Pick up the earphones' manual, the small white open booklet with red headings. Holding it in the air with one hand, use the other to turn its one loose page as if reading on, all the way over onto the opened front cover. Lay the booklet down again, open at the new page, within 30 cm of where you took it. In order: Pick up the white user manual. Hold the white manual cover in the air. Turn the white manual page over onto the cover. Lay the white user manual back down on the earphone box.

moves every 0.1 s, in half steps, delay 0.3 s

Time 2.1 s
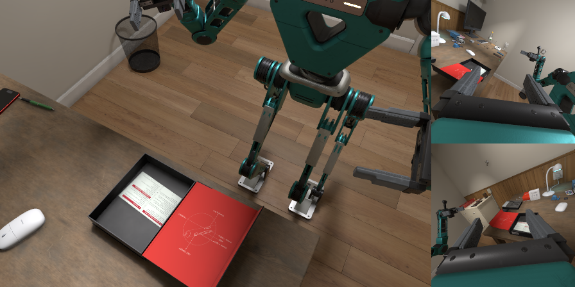C554 R464604411504507400403524498094e486665489 L555605328407507535531470590094e629655354

hold
R499504490507496504500
R497510472516490510500
R494514458521486515500
R494518452524482518500
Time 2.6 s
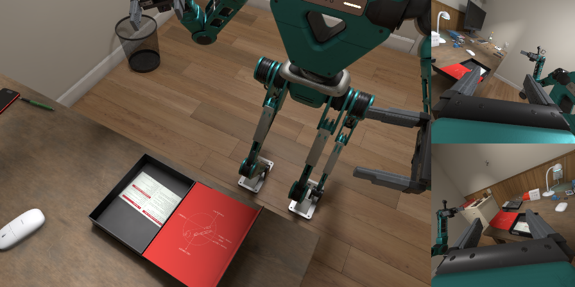C554 R464604410504508400403523498094e486665489 L555605328407507535531470590094e629655354

R493522451526480517500
R493526451527482518500
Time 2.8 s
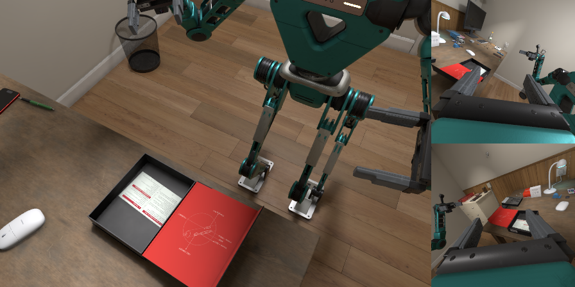C554 R463605406508515402402519494094e482662490 L555605328407507535531470590094e629655354

R493528451526482520500
R491528452526482520500
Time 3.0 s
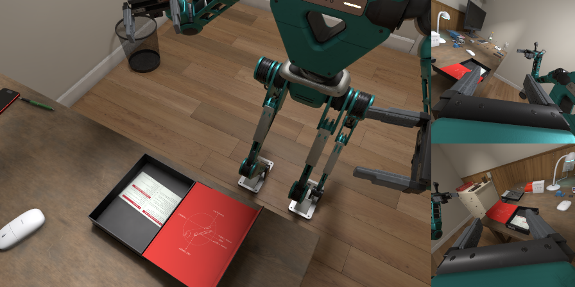C554 R463608401514525404401513489094e474657491 L555605328407507535531470590094e629655354

R491532452527482518500
R491534452527482518500
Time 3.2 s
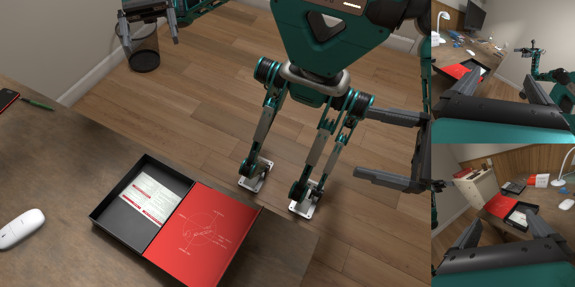C554 R462611395519536409402507483094e466649491 L555605328407507535531470590094e629655354

R490538453527480518500e457436463
R488540455526482520500e469466441
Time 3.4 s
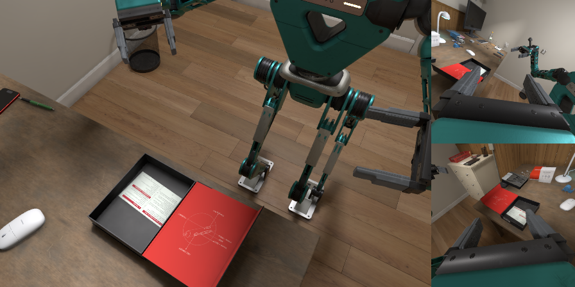C554 R461614390522547414403502476094e460641490 L555605328407507535531470590094e629655354

R487542453524482518500
R488544452526482517500
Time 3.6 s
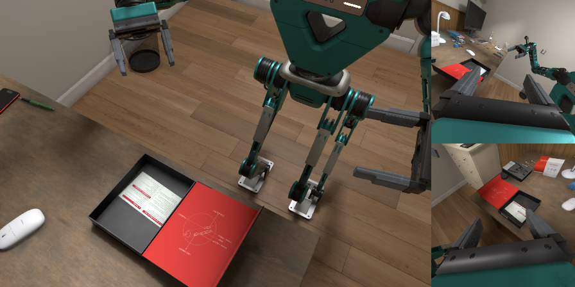C554 R460618384524557422405498469094e454632488 L555605328407507535531470590094e629655354

R490546453527482518500
R490548453527480521500
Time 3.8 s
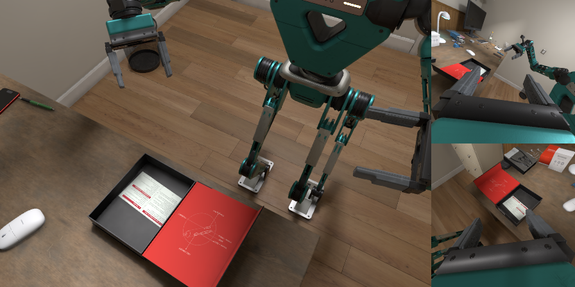C554 R458623379525566430408495462094e450628481 L555605328407507535531470590094e629655354

R490550453526480520500
R488552455526482520500
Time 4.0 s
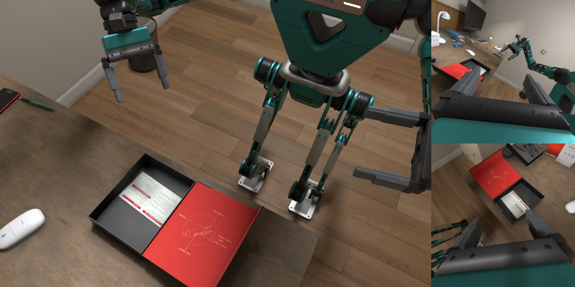C554 R457628374526575439411493455094e449627472 L555605328407507535531470590094e629655354

R488554455526482520500
R487556453526482520500
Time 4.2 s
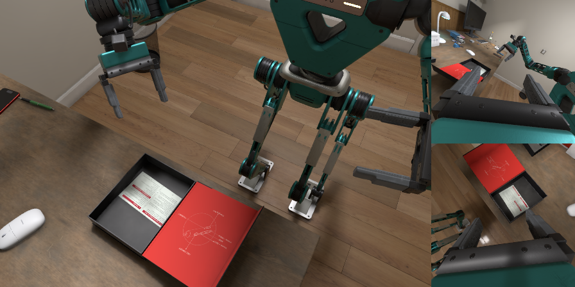C554 R456633369524583449416492447094e448627462 L555605328407507535531470590094e629655354

R486560455527482518500
R486562455527482518500
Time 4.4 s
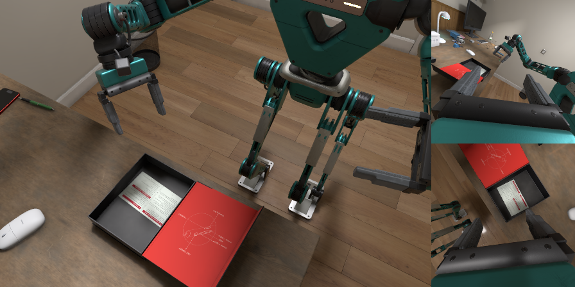C554 R455639364521589459420491440094e449627453 L555605328407507535531470590094e629655354

R486564455526482520500
R486566455526482520500
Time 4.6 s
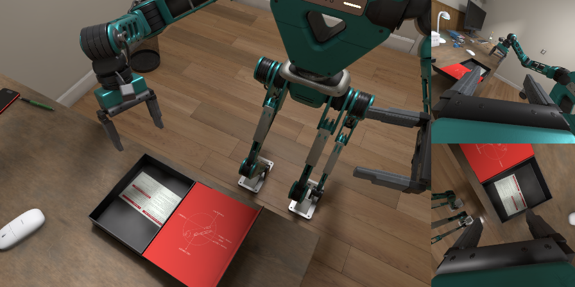C554 R453646359517594470426492434094e451626444 L555605328407507535531470590094e629655354

R487560459521484518500
R490552465517486514500
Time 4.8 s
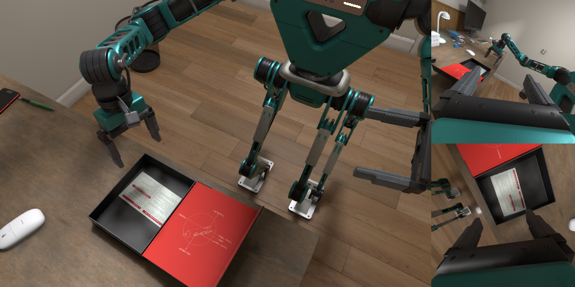C554 R452653354512598482431495428094e453624435 L555605328407507535531470590094e629655354

R493536476513490510500
R496518487
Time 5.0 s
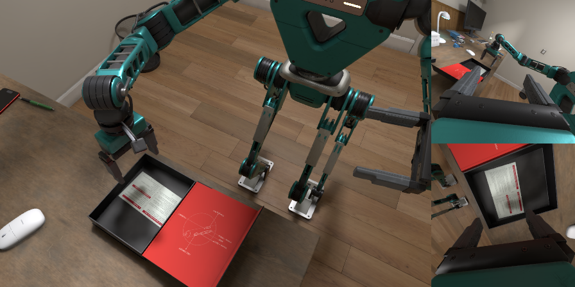C554 R450660349506600492437498423094e457622426 L555605328407507535531470590094e629655354

R497506494500500503500
hold
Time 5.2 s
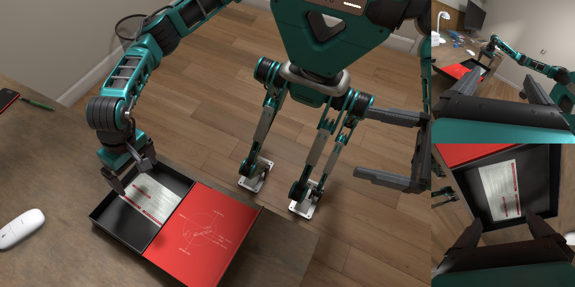C554 R449665346502600499441500420094e462621419 L555605328407507535531470590094e629655354

hold
hold
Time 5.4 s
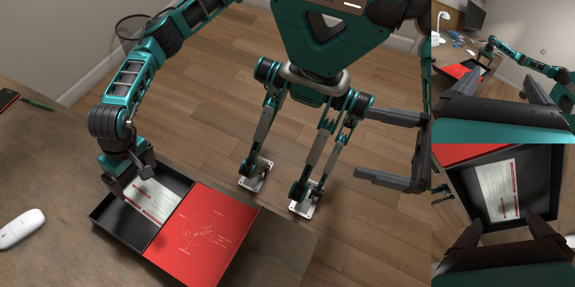C554 R448667345500600500441500419094e464620416 L555605328407507535531470590094e629655354

R499504501
R499528504
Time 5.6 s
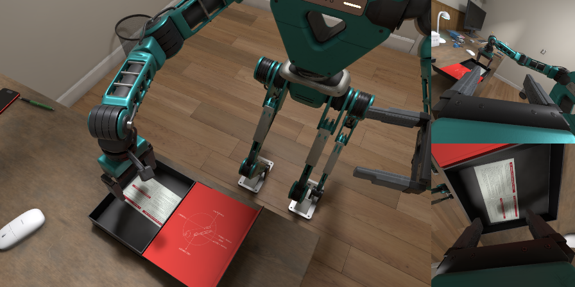C554 R449667344500600500441500419094e464620416 L555605328407507535531470590094e629655354

R497552506
R497556503
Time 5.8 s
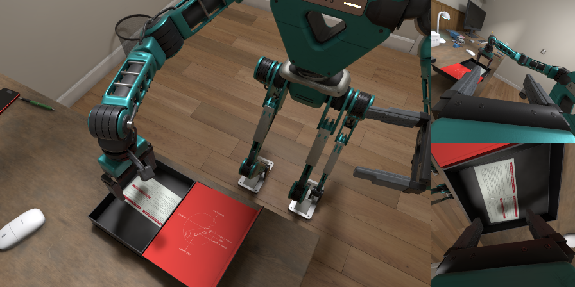C554 R448667345500600500441500419094e464620416 L555605328407507535531470590094e629655354

R500544500
R500532500
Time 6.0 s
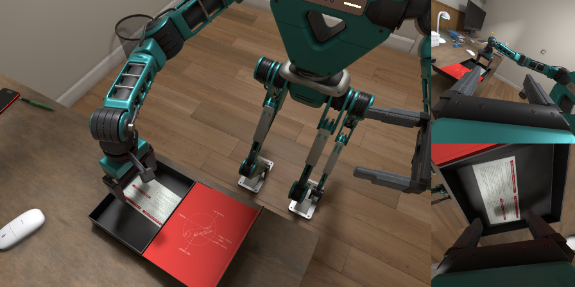C554 R448671345500600500441500419094e464621416 L555605328407507535531470590094e629655354

R500522500
R500510500
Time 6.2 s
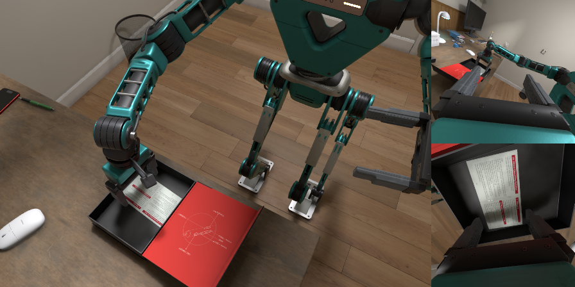C554 R448677345500600500441500419094e465624417 L555605328407507535531470590094e629655354

R500504500
hold
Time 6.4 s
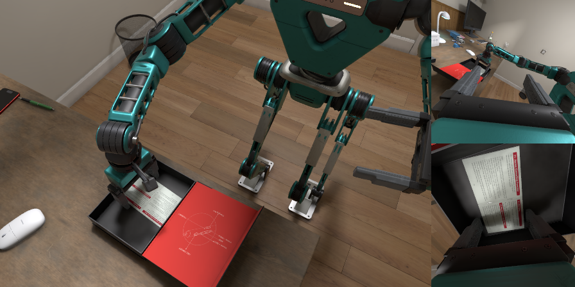C554 R448680345500600500441500419094e465625417 L555605328407507535531470590094e629655354

R500504500500502500487
hold
hold
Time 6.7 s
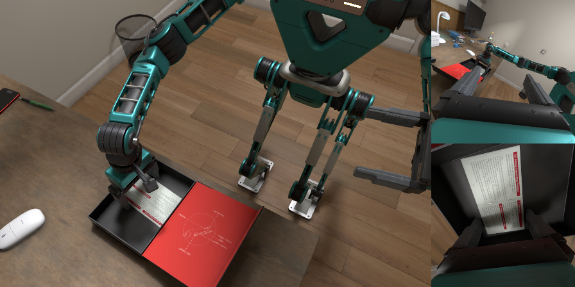C554 R448680345500600500441500419094e465625417 L555605328407507535531470590094e629655354

R500504500500500500500
hold
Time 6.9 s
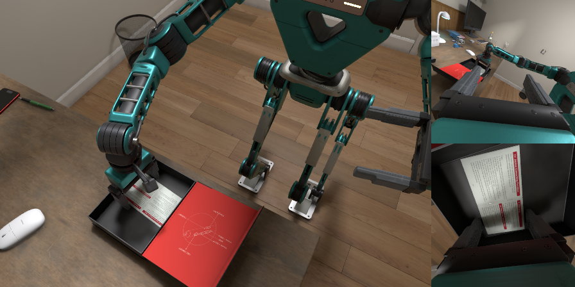C554 R448680345500600500441500419094e465625417 L555605328407507535531470590094e629655354

hold
hold
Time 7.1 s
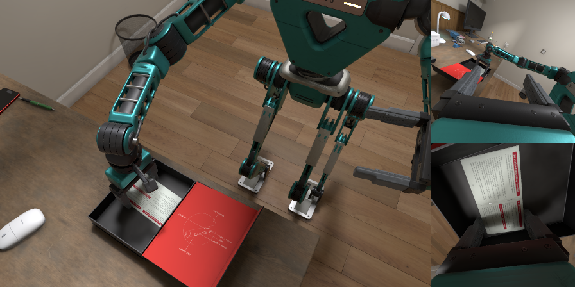C554 R448680345500600500441500419086e466625417 L555605328407507535531470590094e629655354

hold
R499490501 L460508503507494493493
R499472501 L421516506517488486485
R500448500 L402520508520484483500
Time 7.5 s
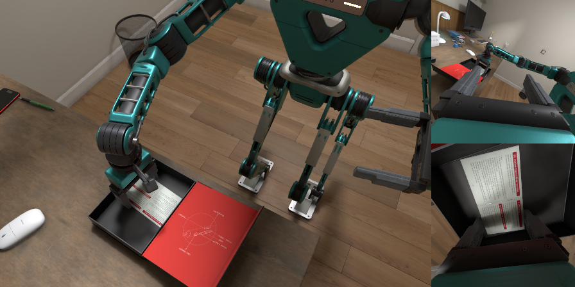C554 R448680345500600500441500419085e466625417 L555605328407507535531470590094e629655354

R501432499499500499500 L400522508521482482481e456498493
R500440500496500493500 L397524508523482480500e449496492
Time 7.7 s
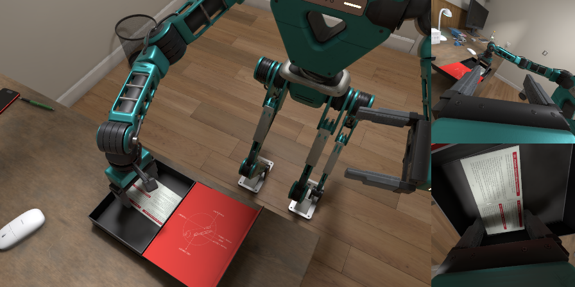C554 R448679345500600500441500419085e465625417 L549607328406509532527465590094e628655354

R499456501491502489500 L400524508523482480490e449492492
R500466500486502483500 L404526506523482480500e449488492
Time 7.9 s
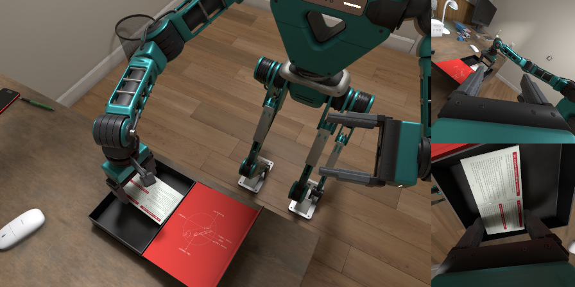C554 R448672345500600500441500419085e464623417 L538609329405514527519456588076e624655353

R503470500484502479500 L407528506523482480492e445486493
R503474500483502477500 L410528506521482479500e442486496
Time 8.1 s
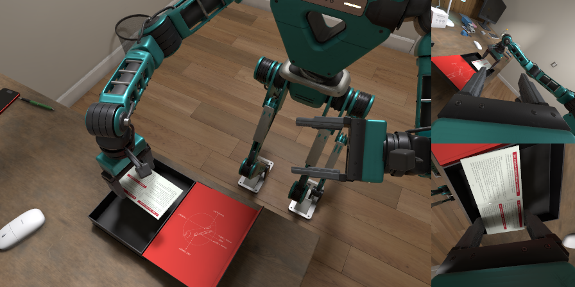C554 R448666345503600498441500420085e463620418 L527612330404519523510448585067e619655352

R501476499482504476500e489512520 L412528506521482479492
R503478500482504476500e492516520 L417530507523482480500
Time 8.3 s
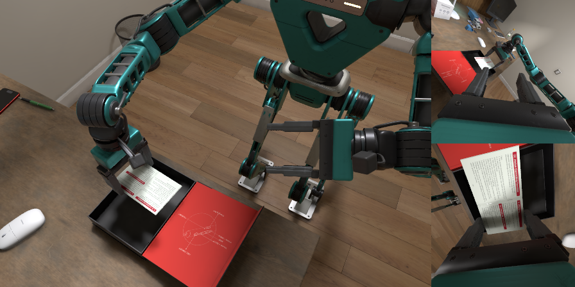C554 R448662345510599492440499420085e461620420 L517615331405524518500440580058e613653351

R504480499483502477500 L421530506523480480491
R504482499483502477500 L424530506523480480500
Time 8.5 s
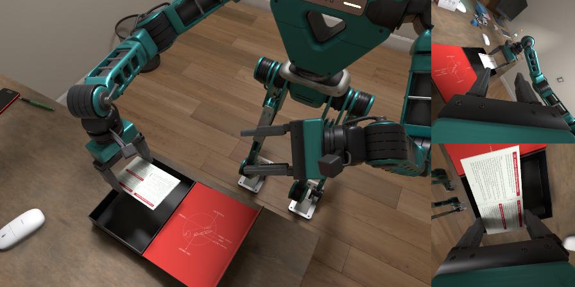C554 R448660345519597485439499421085e459620422 L507618331406531514490434575050e606652351

R503486497482504476500 L426532506523482480492
R504488496482504476500 L428532505524482479500
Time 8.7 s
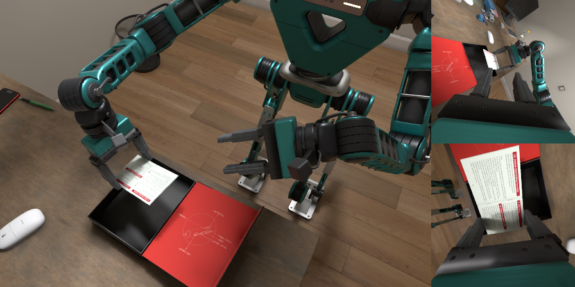C554 R449657345527594478438499422085e458622424 L498621332408537511480429568042e600650351

R506490497483502477500 L434530505521482479495
R506494497484502482500 L449526503517486483500
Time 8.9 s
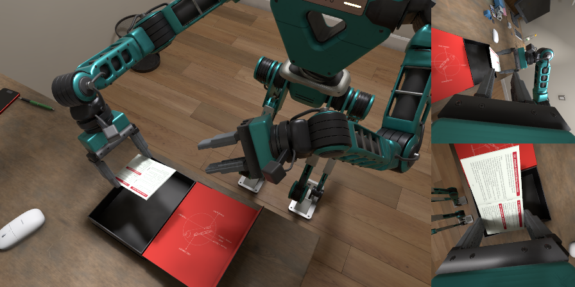C554 R449655345535589471437500422085e458623426 L489625333410543508470426560033e593647351

R504496499489502486500 L465520504513490487500
R503498500494500492500 L482512501507494493500
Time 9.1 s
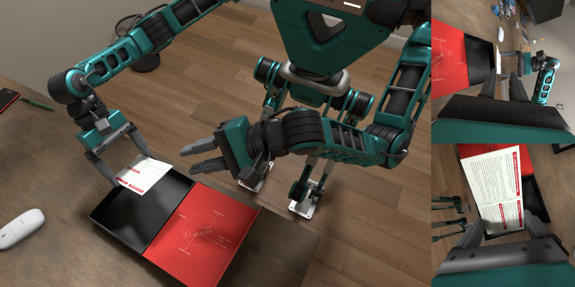C554 R450654345542583465436500423085e457625428 L481628333413550507460424551025e586644352

hold
L500500500500498500500
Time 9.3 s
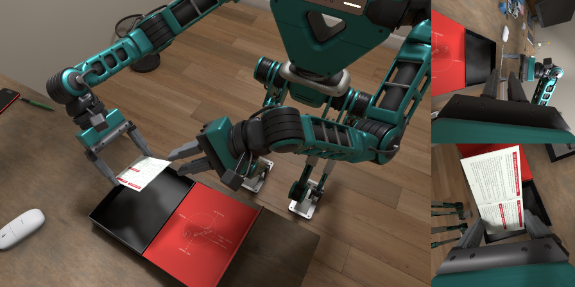C554 R450653344547578460435500424085e457627430 L476631334416554506453423544024e581641353

hold
hold
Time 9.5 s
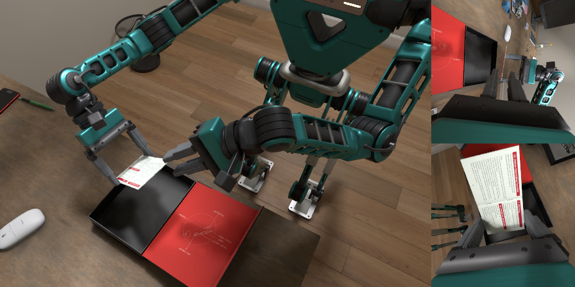C554 R450653344549576458435500424085e457627431 L475632334417556505451424542024e579640354

L479516502
L458528503
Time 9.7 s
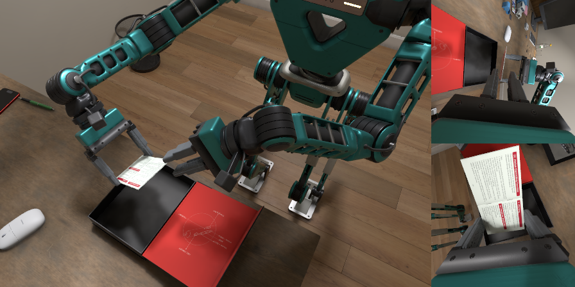C554 R450653344549576459435500424085e457627431 L475632334417556505451424542024e579640354

L458526503
L470518502
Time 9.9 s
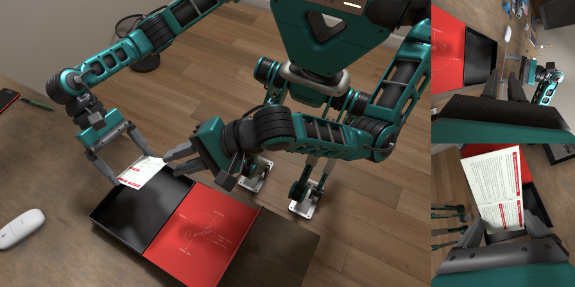C554 R450653344549577459435500424085e457627431 L474632334417556505451424542024e579640354

hold
L497504500
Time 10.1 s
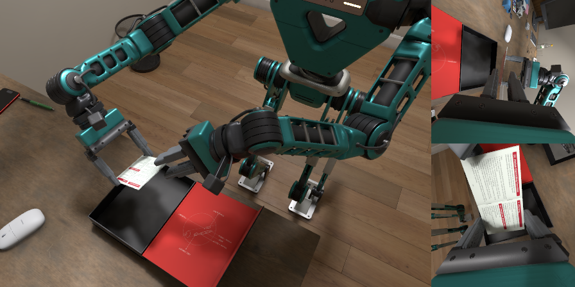C554 R450653344549577459435500424085e457627431 L469636335417556505451424542024e576639355

hold
L500500500501500499476
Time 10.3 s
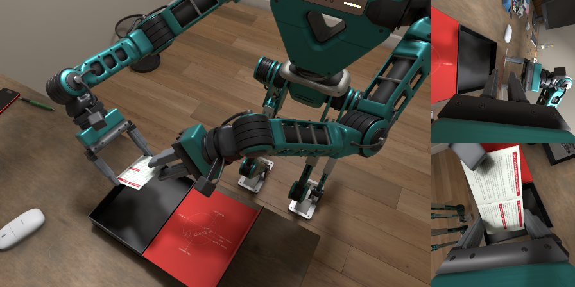C554 R450653344549577459436500424085e457627431 L466637335417556505451424542024e574638356

hold
hold
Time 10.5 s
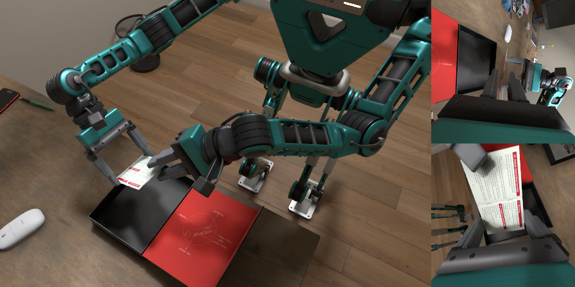C554 R450653344549577459436500424085e457627431 L466637335417556505451424542024e574638356

hold
hold
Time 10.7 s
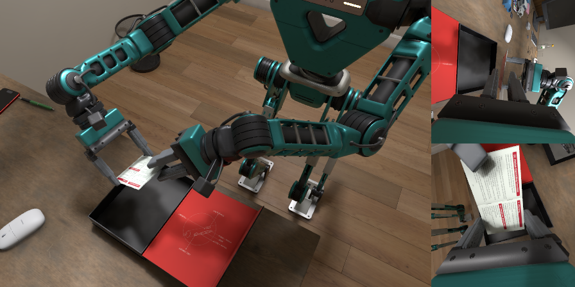C554 R450653344549577459435500424085e457627431 L466637335418556505450424541024e574638356

hold
L500500500
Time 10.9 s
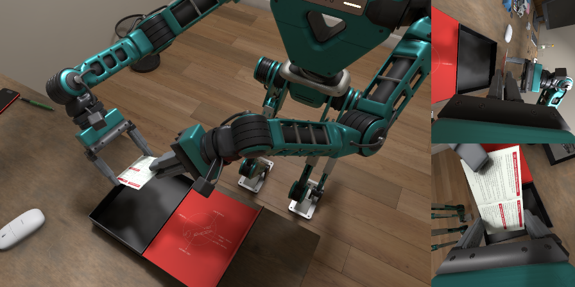C554 R450653344549577459435500424085e457627431 L466637335418556505450424541006e574638356

hold
hold
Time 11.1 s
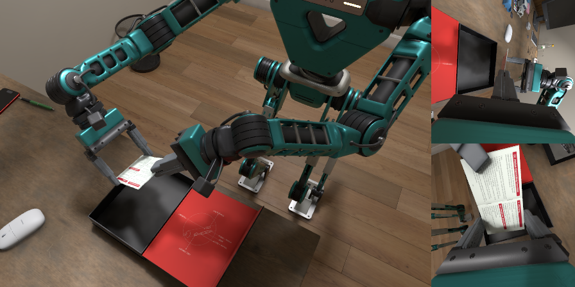C554 R450653344549576459436500424085e457627431 L466637335418556505450424541000e574638356

hold
R500500500500500500510
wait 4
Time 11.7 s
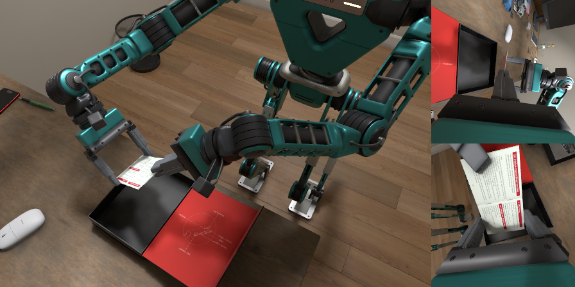C554 R450653344549576459436500424085e457627431 L466637335418556505450424541000e574638356

hold
R486504511504500507500
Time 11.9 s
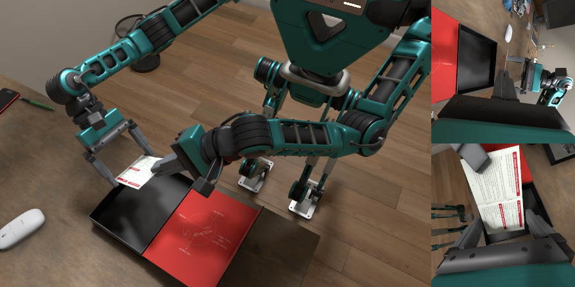C554 R450653344549577459436500424094e457627431 L466637335418556505450424541000e574638356

R463512534514500517500
R465520555521500524500
R489532571524500530500
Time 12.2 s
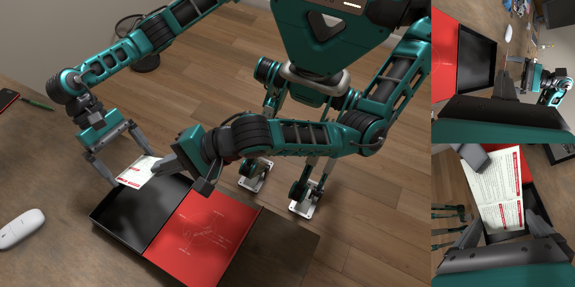C554 R450653345549577459436500424094e457627431 L466637335418556505450424541000e574638356

R519538569524500530500
R537530554524500527500
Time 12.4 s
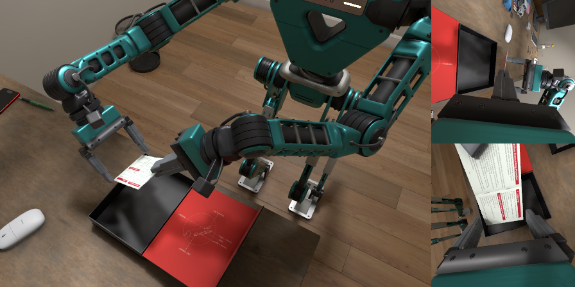C554 R446655349542583464435500424094e456626432 L466637335418556505450424541000e574638356

R543514528521500521500
R533496504511500511500
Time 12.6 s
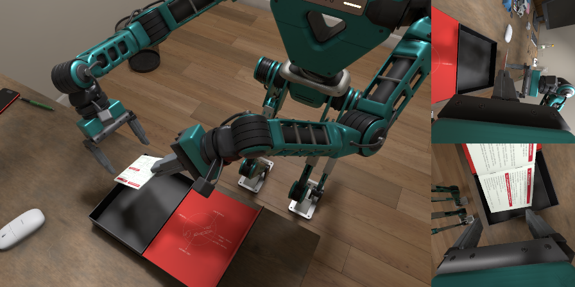C554 R446659357532591472435500424094e453627438 L466637335418556505450424541000e574638356

R520486494
R504486499499500499500
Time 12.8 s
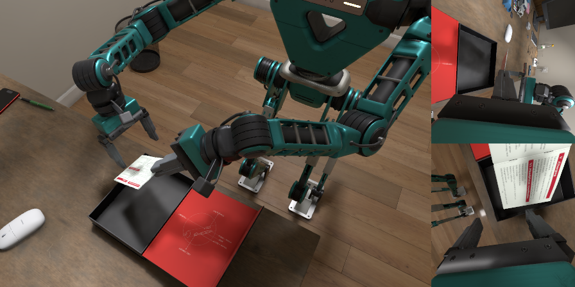C554 R450662362523595480435500424094e452629442 L466637335418556505450424541000e574638356

R499482501491500489500
R494476503482498479500
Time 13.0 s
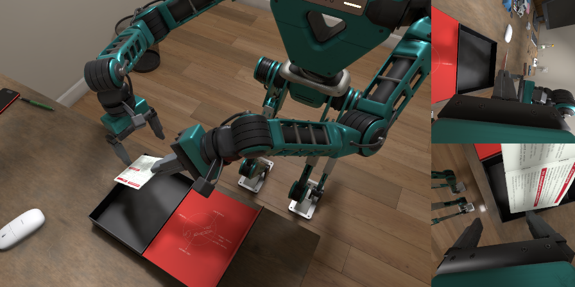C554 R453661362520597483435500424094e452629442 L466637335418556505450424541000e574638356

R494470503476498473500
R499460501474498472500e499514524
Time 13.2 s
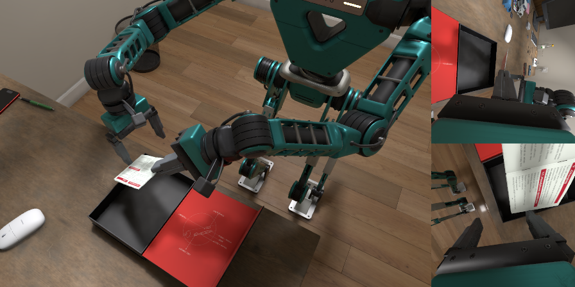C554 R453659363521596483435500424094e452628441 L467637334418556505450424541000e574638356

R503452497474498472500e500510517
R510446493474498472500
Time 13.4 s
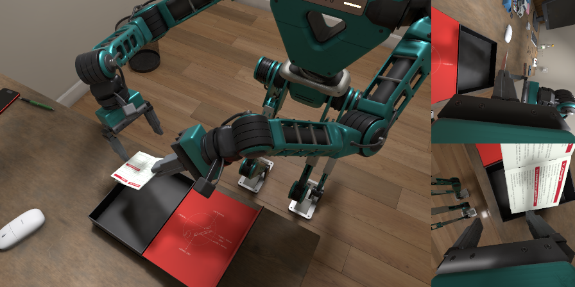C554 R452657363529592476435501424094e452629444 L467637334418556505450424541000e574638356

R518446484474498472500
R521450482477500472500
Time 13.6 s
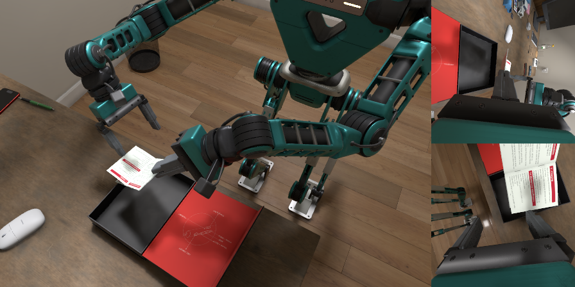C554 R452652364539586467435500424094e451630447 L467637334418557505450424541000e574638356

R525456477483500477500
R525466477490500490500
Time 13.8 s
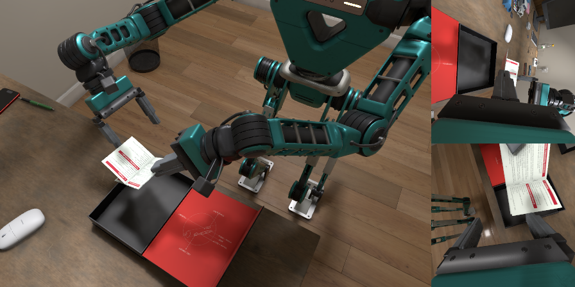C554 R453646363547578459435500424094e451630449 L466637335418556505450424541000e574638356

R530476476499500499500
R532486473504500504500
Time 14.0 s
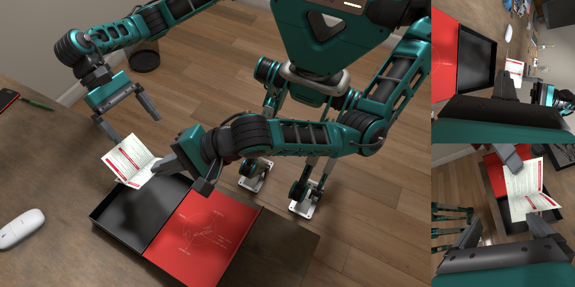C554 R456641360555569454435501424094e452631448 L466637335418556505450424541000e574638356

R530494473506500508500
R530502476507500510500
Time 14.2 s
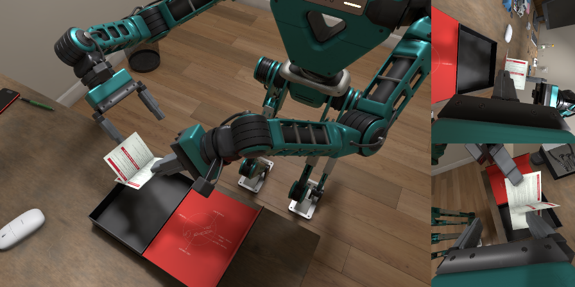C554 R459637358557567452435500424094e452631447 L466637335418556505450424541000e574638356

R525508480507500510500
R520510483509500508500
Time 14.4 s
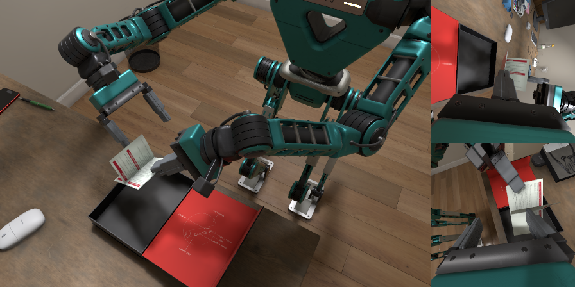C554 R462636354555569453435500424094e453631444 L466637335418556505450424541000e574638356

R497510489507500507500
R463512497
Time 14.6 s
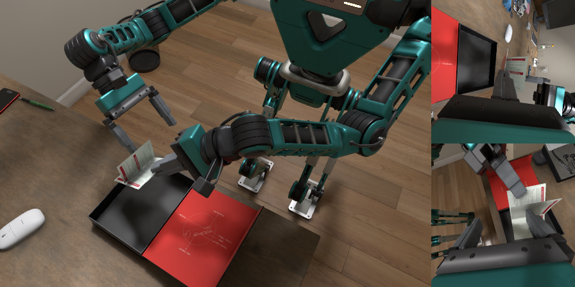C554 R465637352552572455435500424094e453630441 L466637335418556505450424541000e574638356

R436520496
R425538488
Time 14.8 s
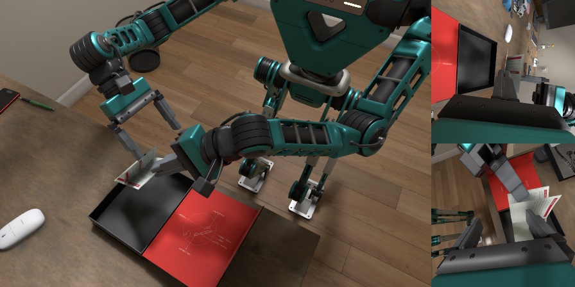C554 R467638350550576458435501424094e454629438 L466637335418556505450424541000e574638356

R436546482
R455546483
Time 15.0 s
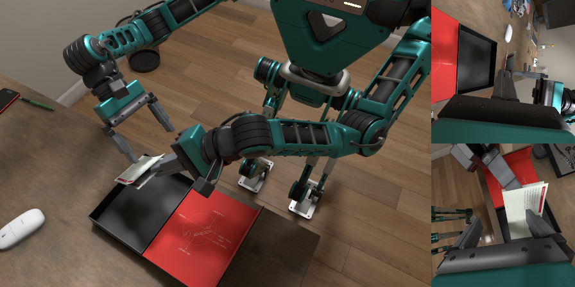C554 R461639350549576458435500424094e454628437 L466637335418556505450424541000e574638356

R473534487
R489518494
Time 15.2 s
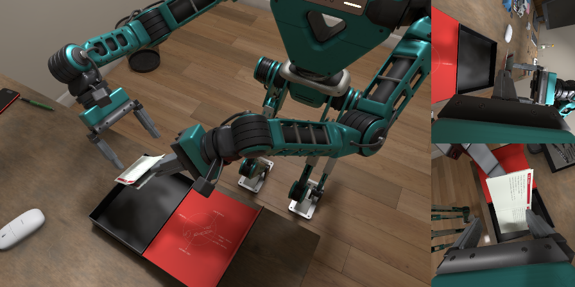C554 R453644348550576458435501424094e454626436 L466637335418556505450424541000e574638356

R496506499
hold
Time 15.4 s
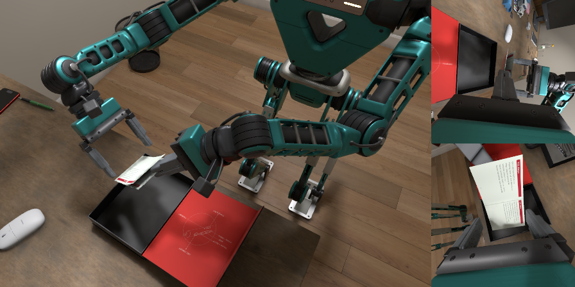C554 R449649347550576458435501424094e455625433 L466637335418556505450424541000e574638356

hold
hold
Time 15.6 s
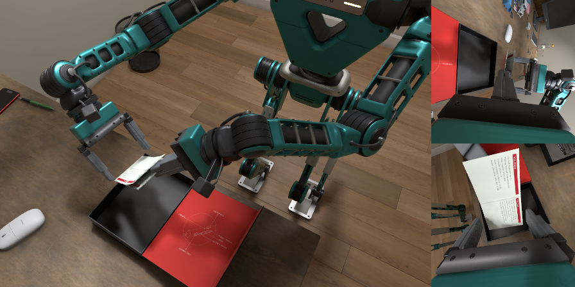C554 R448650346550576458435500424094e455625432 L466637335418556505450424541000e574638356

R506510494
R511520491
R511520491
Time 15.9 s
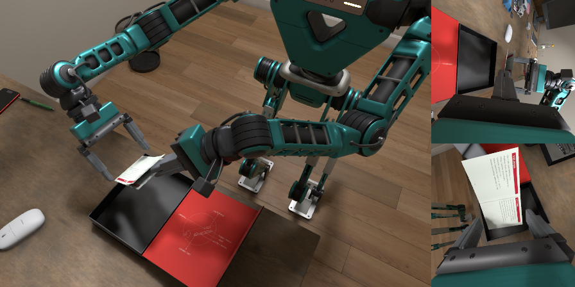C554 R448650346550576458435500424094e455625432 L466637335418556505450424541000e574638356

R506510494
R503504497
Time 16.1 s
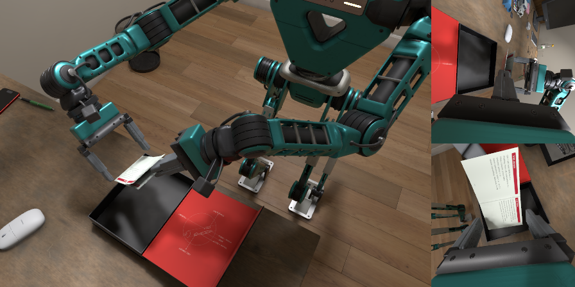C554 R449651346549576458435500424094e456626432 L466637335418556505450424541000e574638356

hold
hold
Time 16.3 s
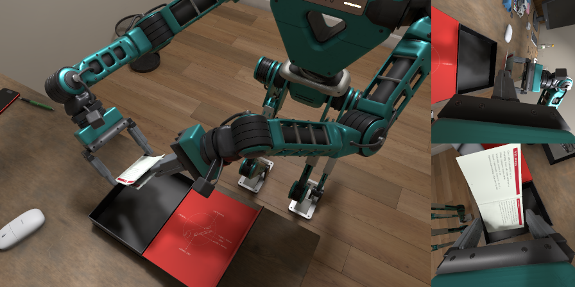C554 R450653345549576458435500424094e456627432 L466637335418556505450424541000e574638356

R500500500501500501487
hold
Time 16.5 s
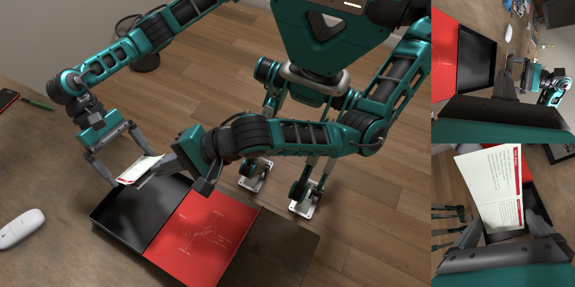C554 R450654344549576458435500424094e456627431 L466637335418556505450424541000e574638356

R500498500500500500500
hold
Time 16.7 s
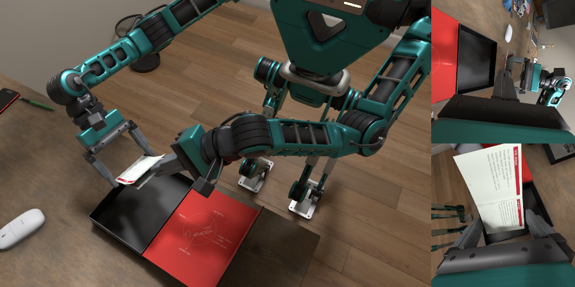C554 R450654344549576458435500424094e456627431 L466637335418556505450424541000e574638356

hold
hold
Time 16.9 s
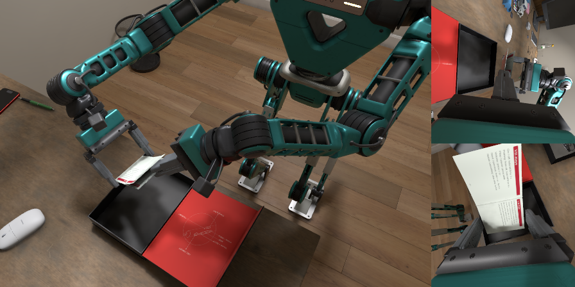C554 R450654344549577459435500424089e456627431 L466637335418556505450424541000e574638356

hold
hold
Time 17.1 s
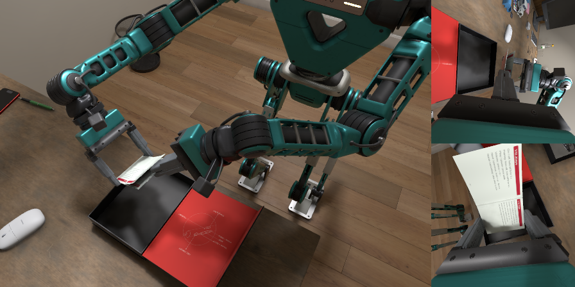C554 R450654344549577459435500424085e456627431 L466637335417556505450424541000e574638356

L500500500500500500516
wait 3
R500502500 L513492499
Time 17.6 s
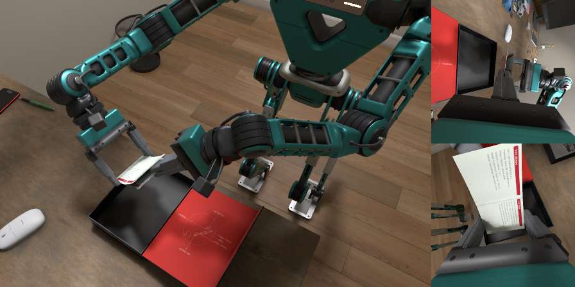C554 R450654344549577459435500424085e456627431 L466637335417556505450424541003e574638356

L535476498
R500502500503498503500 L559462497500500500540e532518487
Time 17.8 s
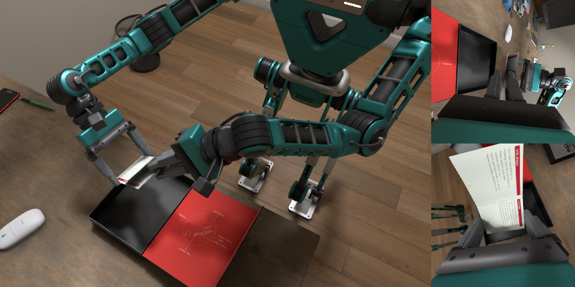C554 R450654344549577459435500424085e456627431 L466637335417556505450424541017e574638356

R499502501509498511500 L575456498500500500540
R496506501513496518500 L588458500500500500540
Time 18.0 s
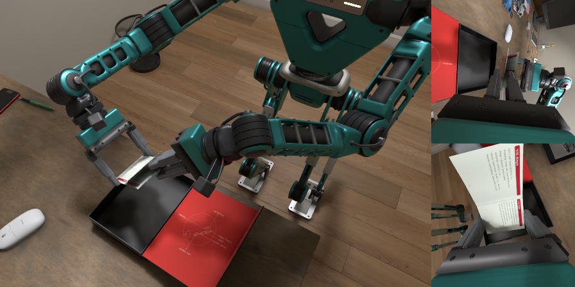C554 R450654344549577459435500424085e456627431 L467637335418556505450424541017e574638356

R494510503517494525500 L595466504500500500540
R494514503520494528500 L598476509500500500540
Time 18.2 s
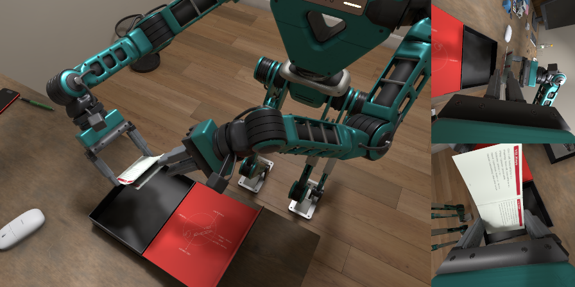C554 R450654344549577460436501424085e456627431 L474632334417556505451424541017e578640354

R494518503521494530500 L599484514501502499540
R494520503520494528500 L591494514501502499540
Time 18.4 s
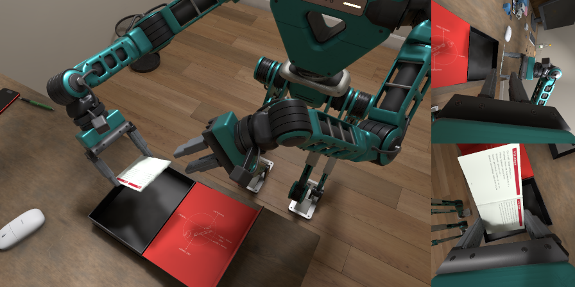C554 R450655345544582464437500423085e456625429 L483628334417556505451424541033e584642352

R494522503521494527500 L574502514501500501534
R496526501521494527500 L545504511e530520507
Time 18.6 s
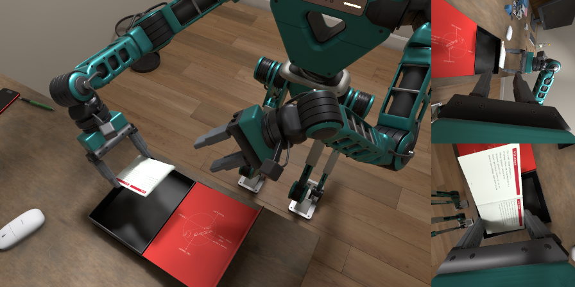C554 R449656345535589472439499421085e457623427 L494625335417556504451424541051e591645350

R497530500521492530500 L520502506e509508506
R497534500519494527500
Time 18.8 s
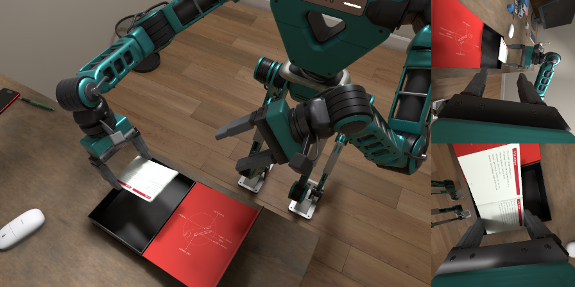C554 R448658345526594480441499420085e458621425 L505624337417556505450424541069e598647350

R497536500514496520500
R499544501509496514500
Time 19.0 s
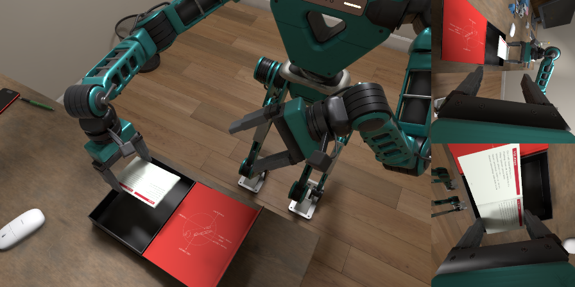C554 R448661345516598488443500418085e460620422 L510624338417555504451423541087e601650350

R500550500503498506500
R500548500
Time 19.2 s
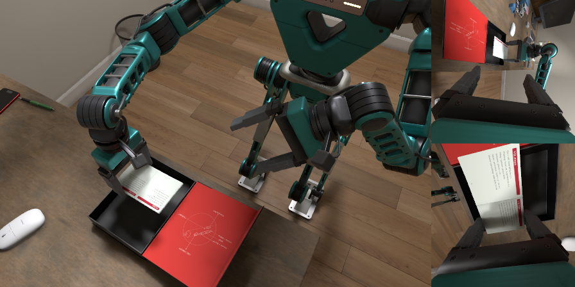C554 R448665345506600496445500417085e462619419 L511624338417555505451423541094e602650351

R500542500
R500530500
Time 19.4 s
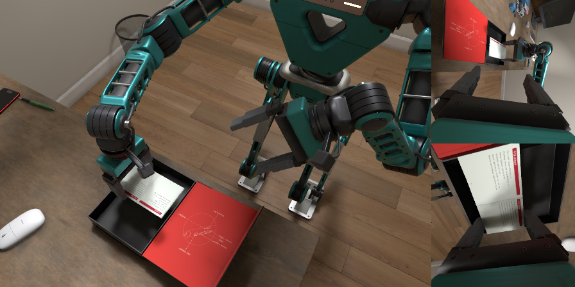C554 R448670346500600500446500416085e463621417 L511624338417556505451423541094e602650351

R500520500
R500512500
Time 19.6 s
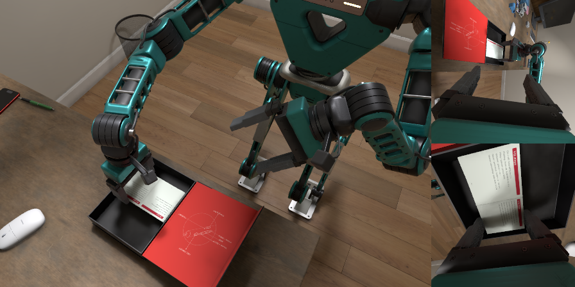C554 R447675346500600500446500416085e464623417 L511624338417556505451423541094e602650351

hold
hold
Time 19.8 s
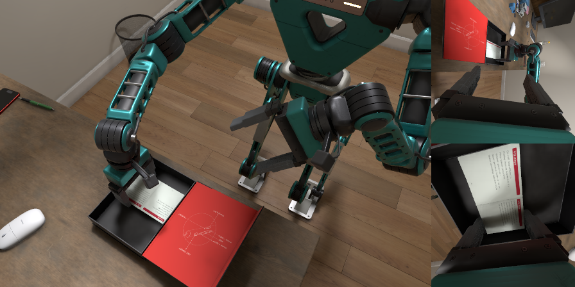C554 R447679346500600500446500416085e464624417 L511624338417556505451423541094e602650351

R500500500500500500510
hold
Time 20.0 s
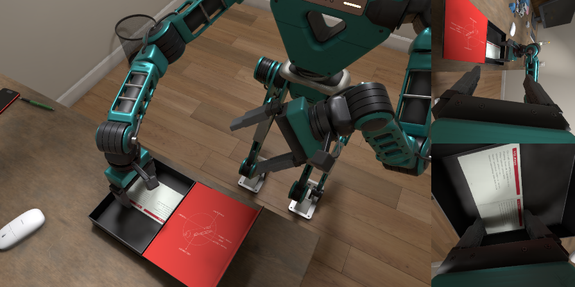C554 R447680346500600500446500416085e465625417 L511624338417556505451423541094e602650351

hold
hold
R500498500
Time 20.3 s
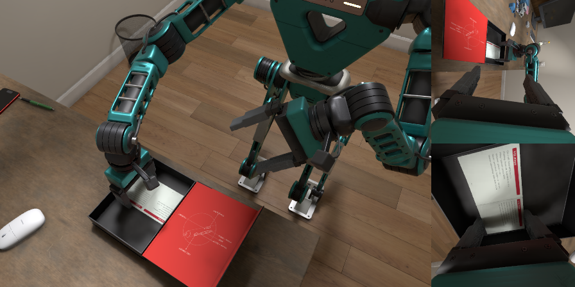C554 R447680346500600500446500416085e465625417 L511624338417556505451423541094e602650351

R500480500
R500460500e496492499
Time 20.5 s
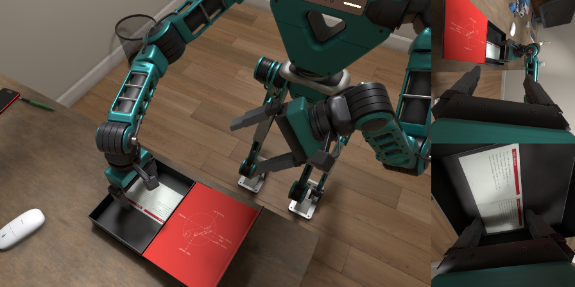C554 R447680346500600500446500416094e465625417 L511624338417556505451423541094e602650351

R500440500
R501428501499500501500
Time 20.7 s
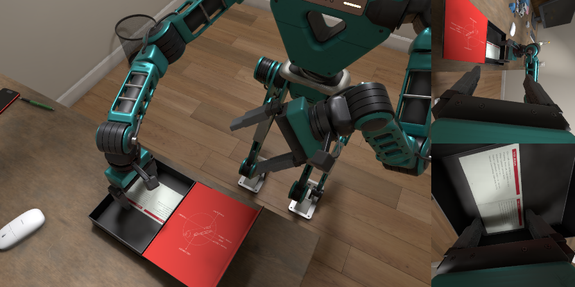C554 R447680346500600500446500416094e465625417 L511624338417556505451423541094e602650351

R503426508486500506500
R506434520475500509500 L500500500
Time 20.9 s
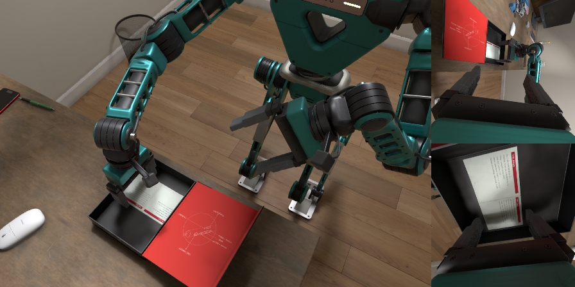C554 R447676346500600500446500416094e464624417 L511624338417556505451423541094e602650351

R510440535468500510500
R517442545463500511500
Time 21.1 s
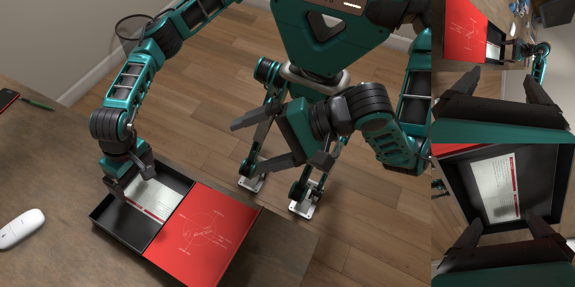C554 R448668346499600499446499416094e463621418 L511624338417556505451423541094e602650351

R521446558463500511500
R524452566466500511500
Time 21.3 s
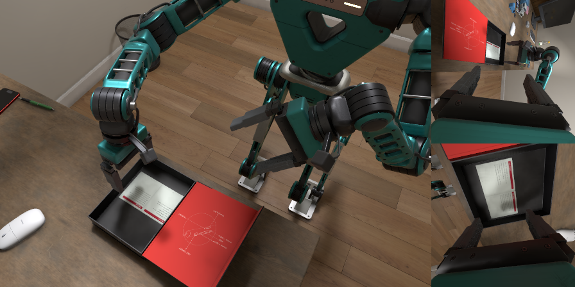C554 R448660348496599490446489416094e458621425 L511624338417555505451423541094e602650351

R523462565472500509500
R520474556477500506500
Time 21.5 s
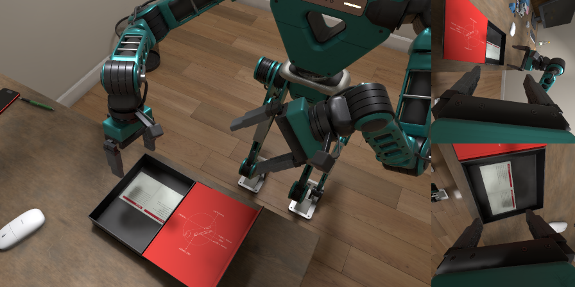C554 R450654353491597476447474419094e452623436 L511624338417555505451423541094e602650351

R514488534487498504500
R506496511
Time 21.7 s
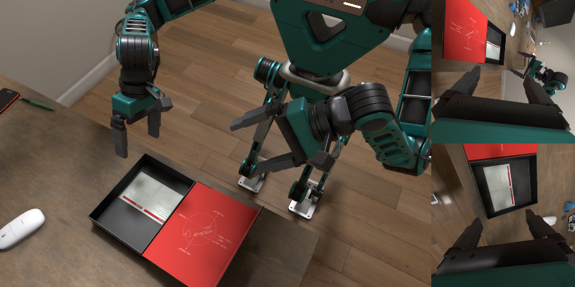C554 R452648360486592463449461423094e449623448 L511624338417555505451423541094e602650351

hold
hold
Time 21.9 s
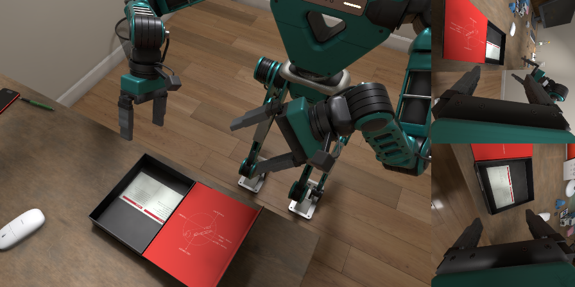C554 R455645366484588455450453427094e447623458 L511624338417555505451423541094e602650351

hold
hold
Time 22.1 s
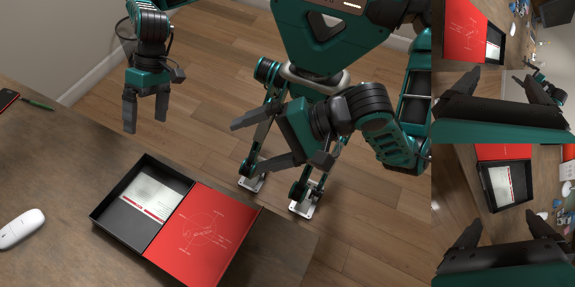C554 R456644368483586453451451428094e447623460 L511624338417555505451423541094e602650351

hold
hold
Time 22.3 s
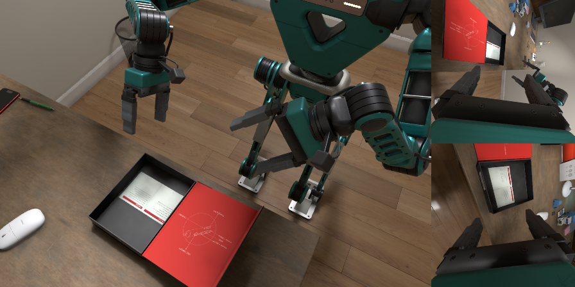C554 R455644368483587453451451428094e447623460 L511624338417556505451423541094e602650351

hold
hold
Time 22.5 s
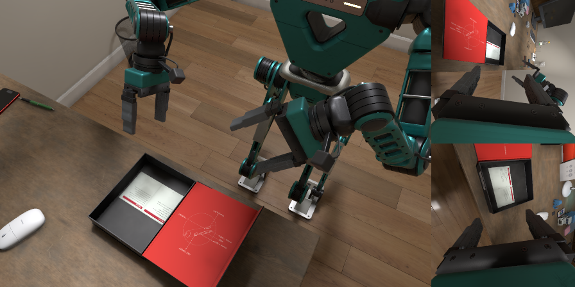C554 R455644368483587453451451428094e447623460 L511624338417556505451423541094e602650351

hold
hold
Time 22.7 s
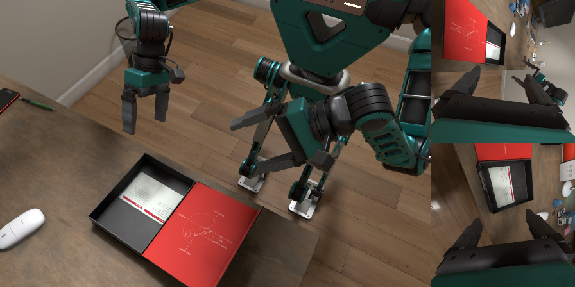C554 R455644368483587453451451428094e447623460 L511624338417556505451423541094e602650351

hold
hold
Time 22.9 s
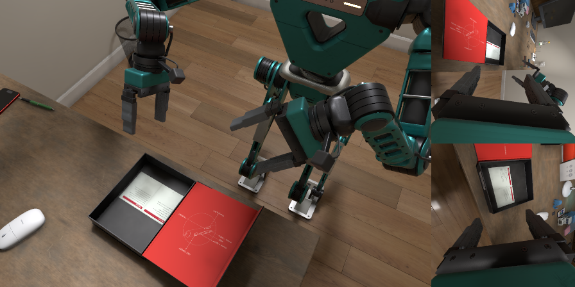C554 R455644368483587453451451428094e447623460 L511624338417556505451423541094e602650351

done
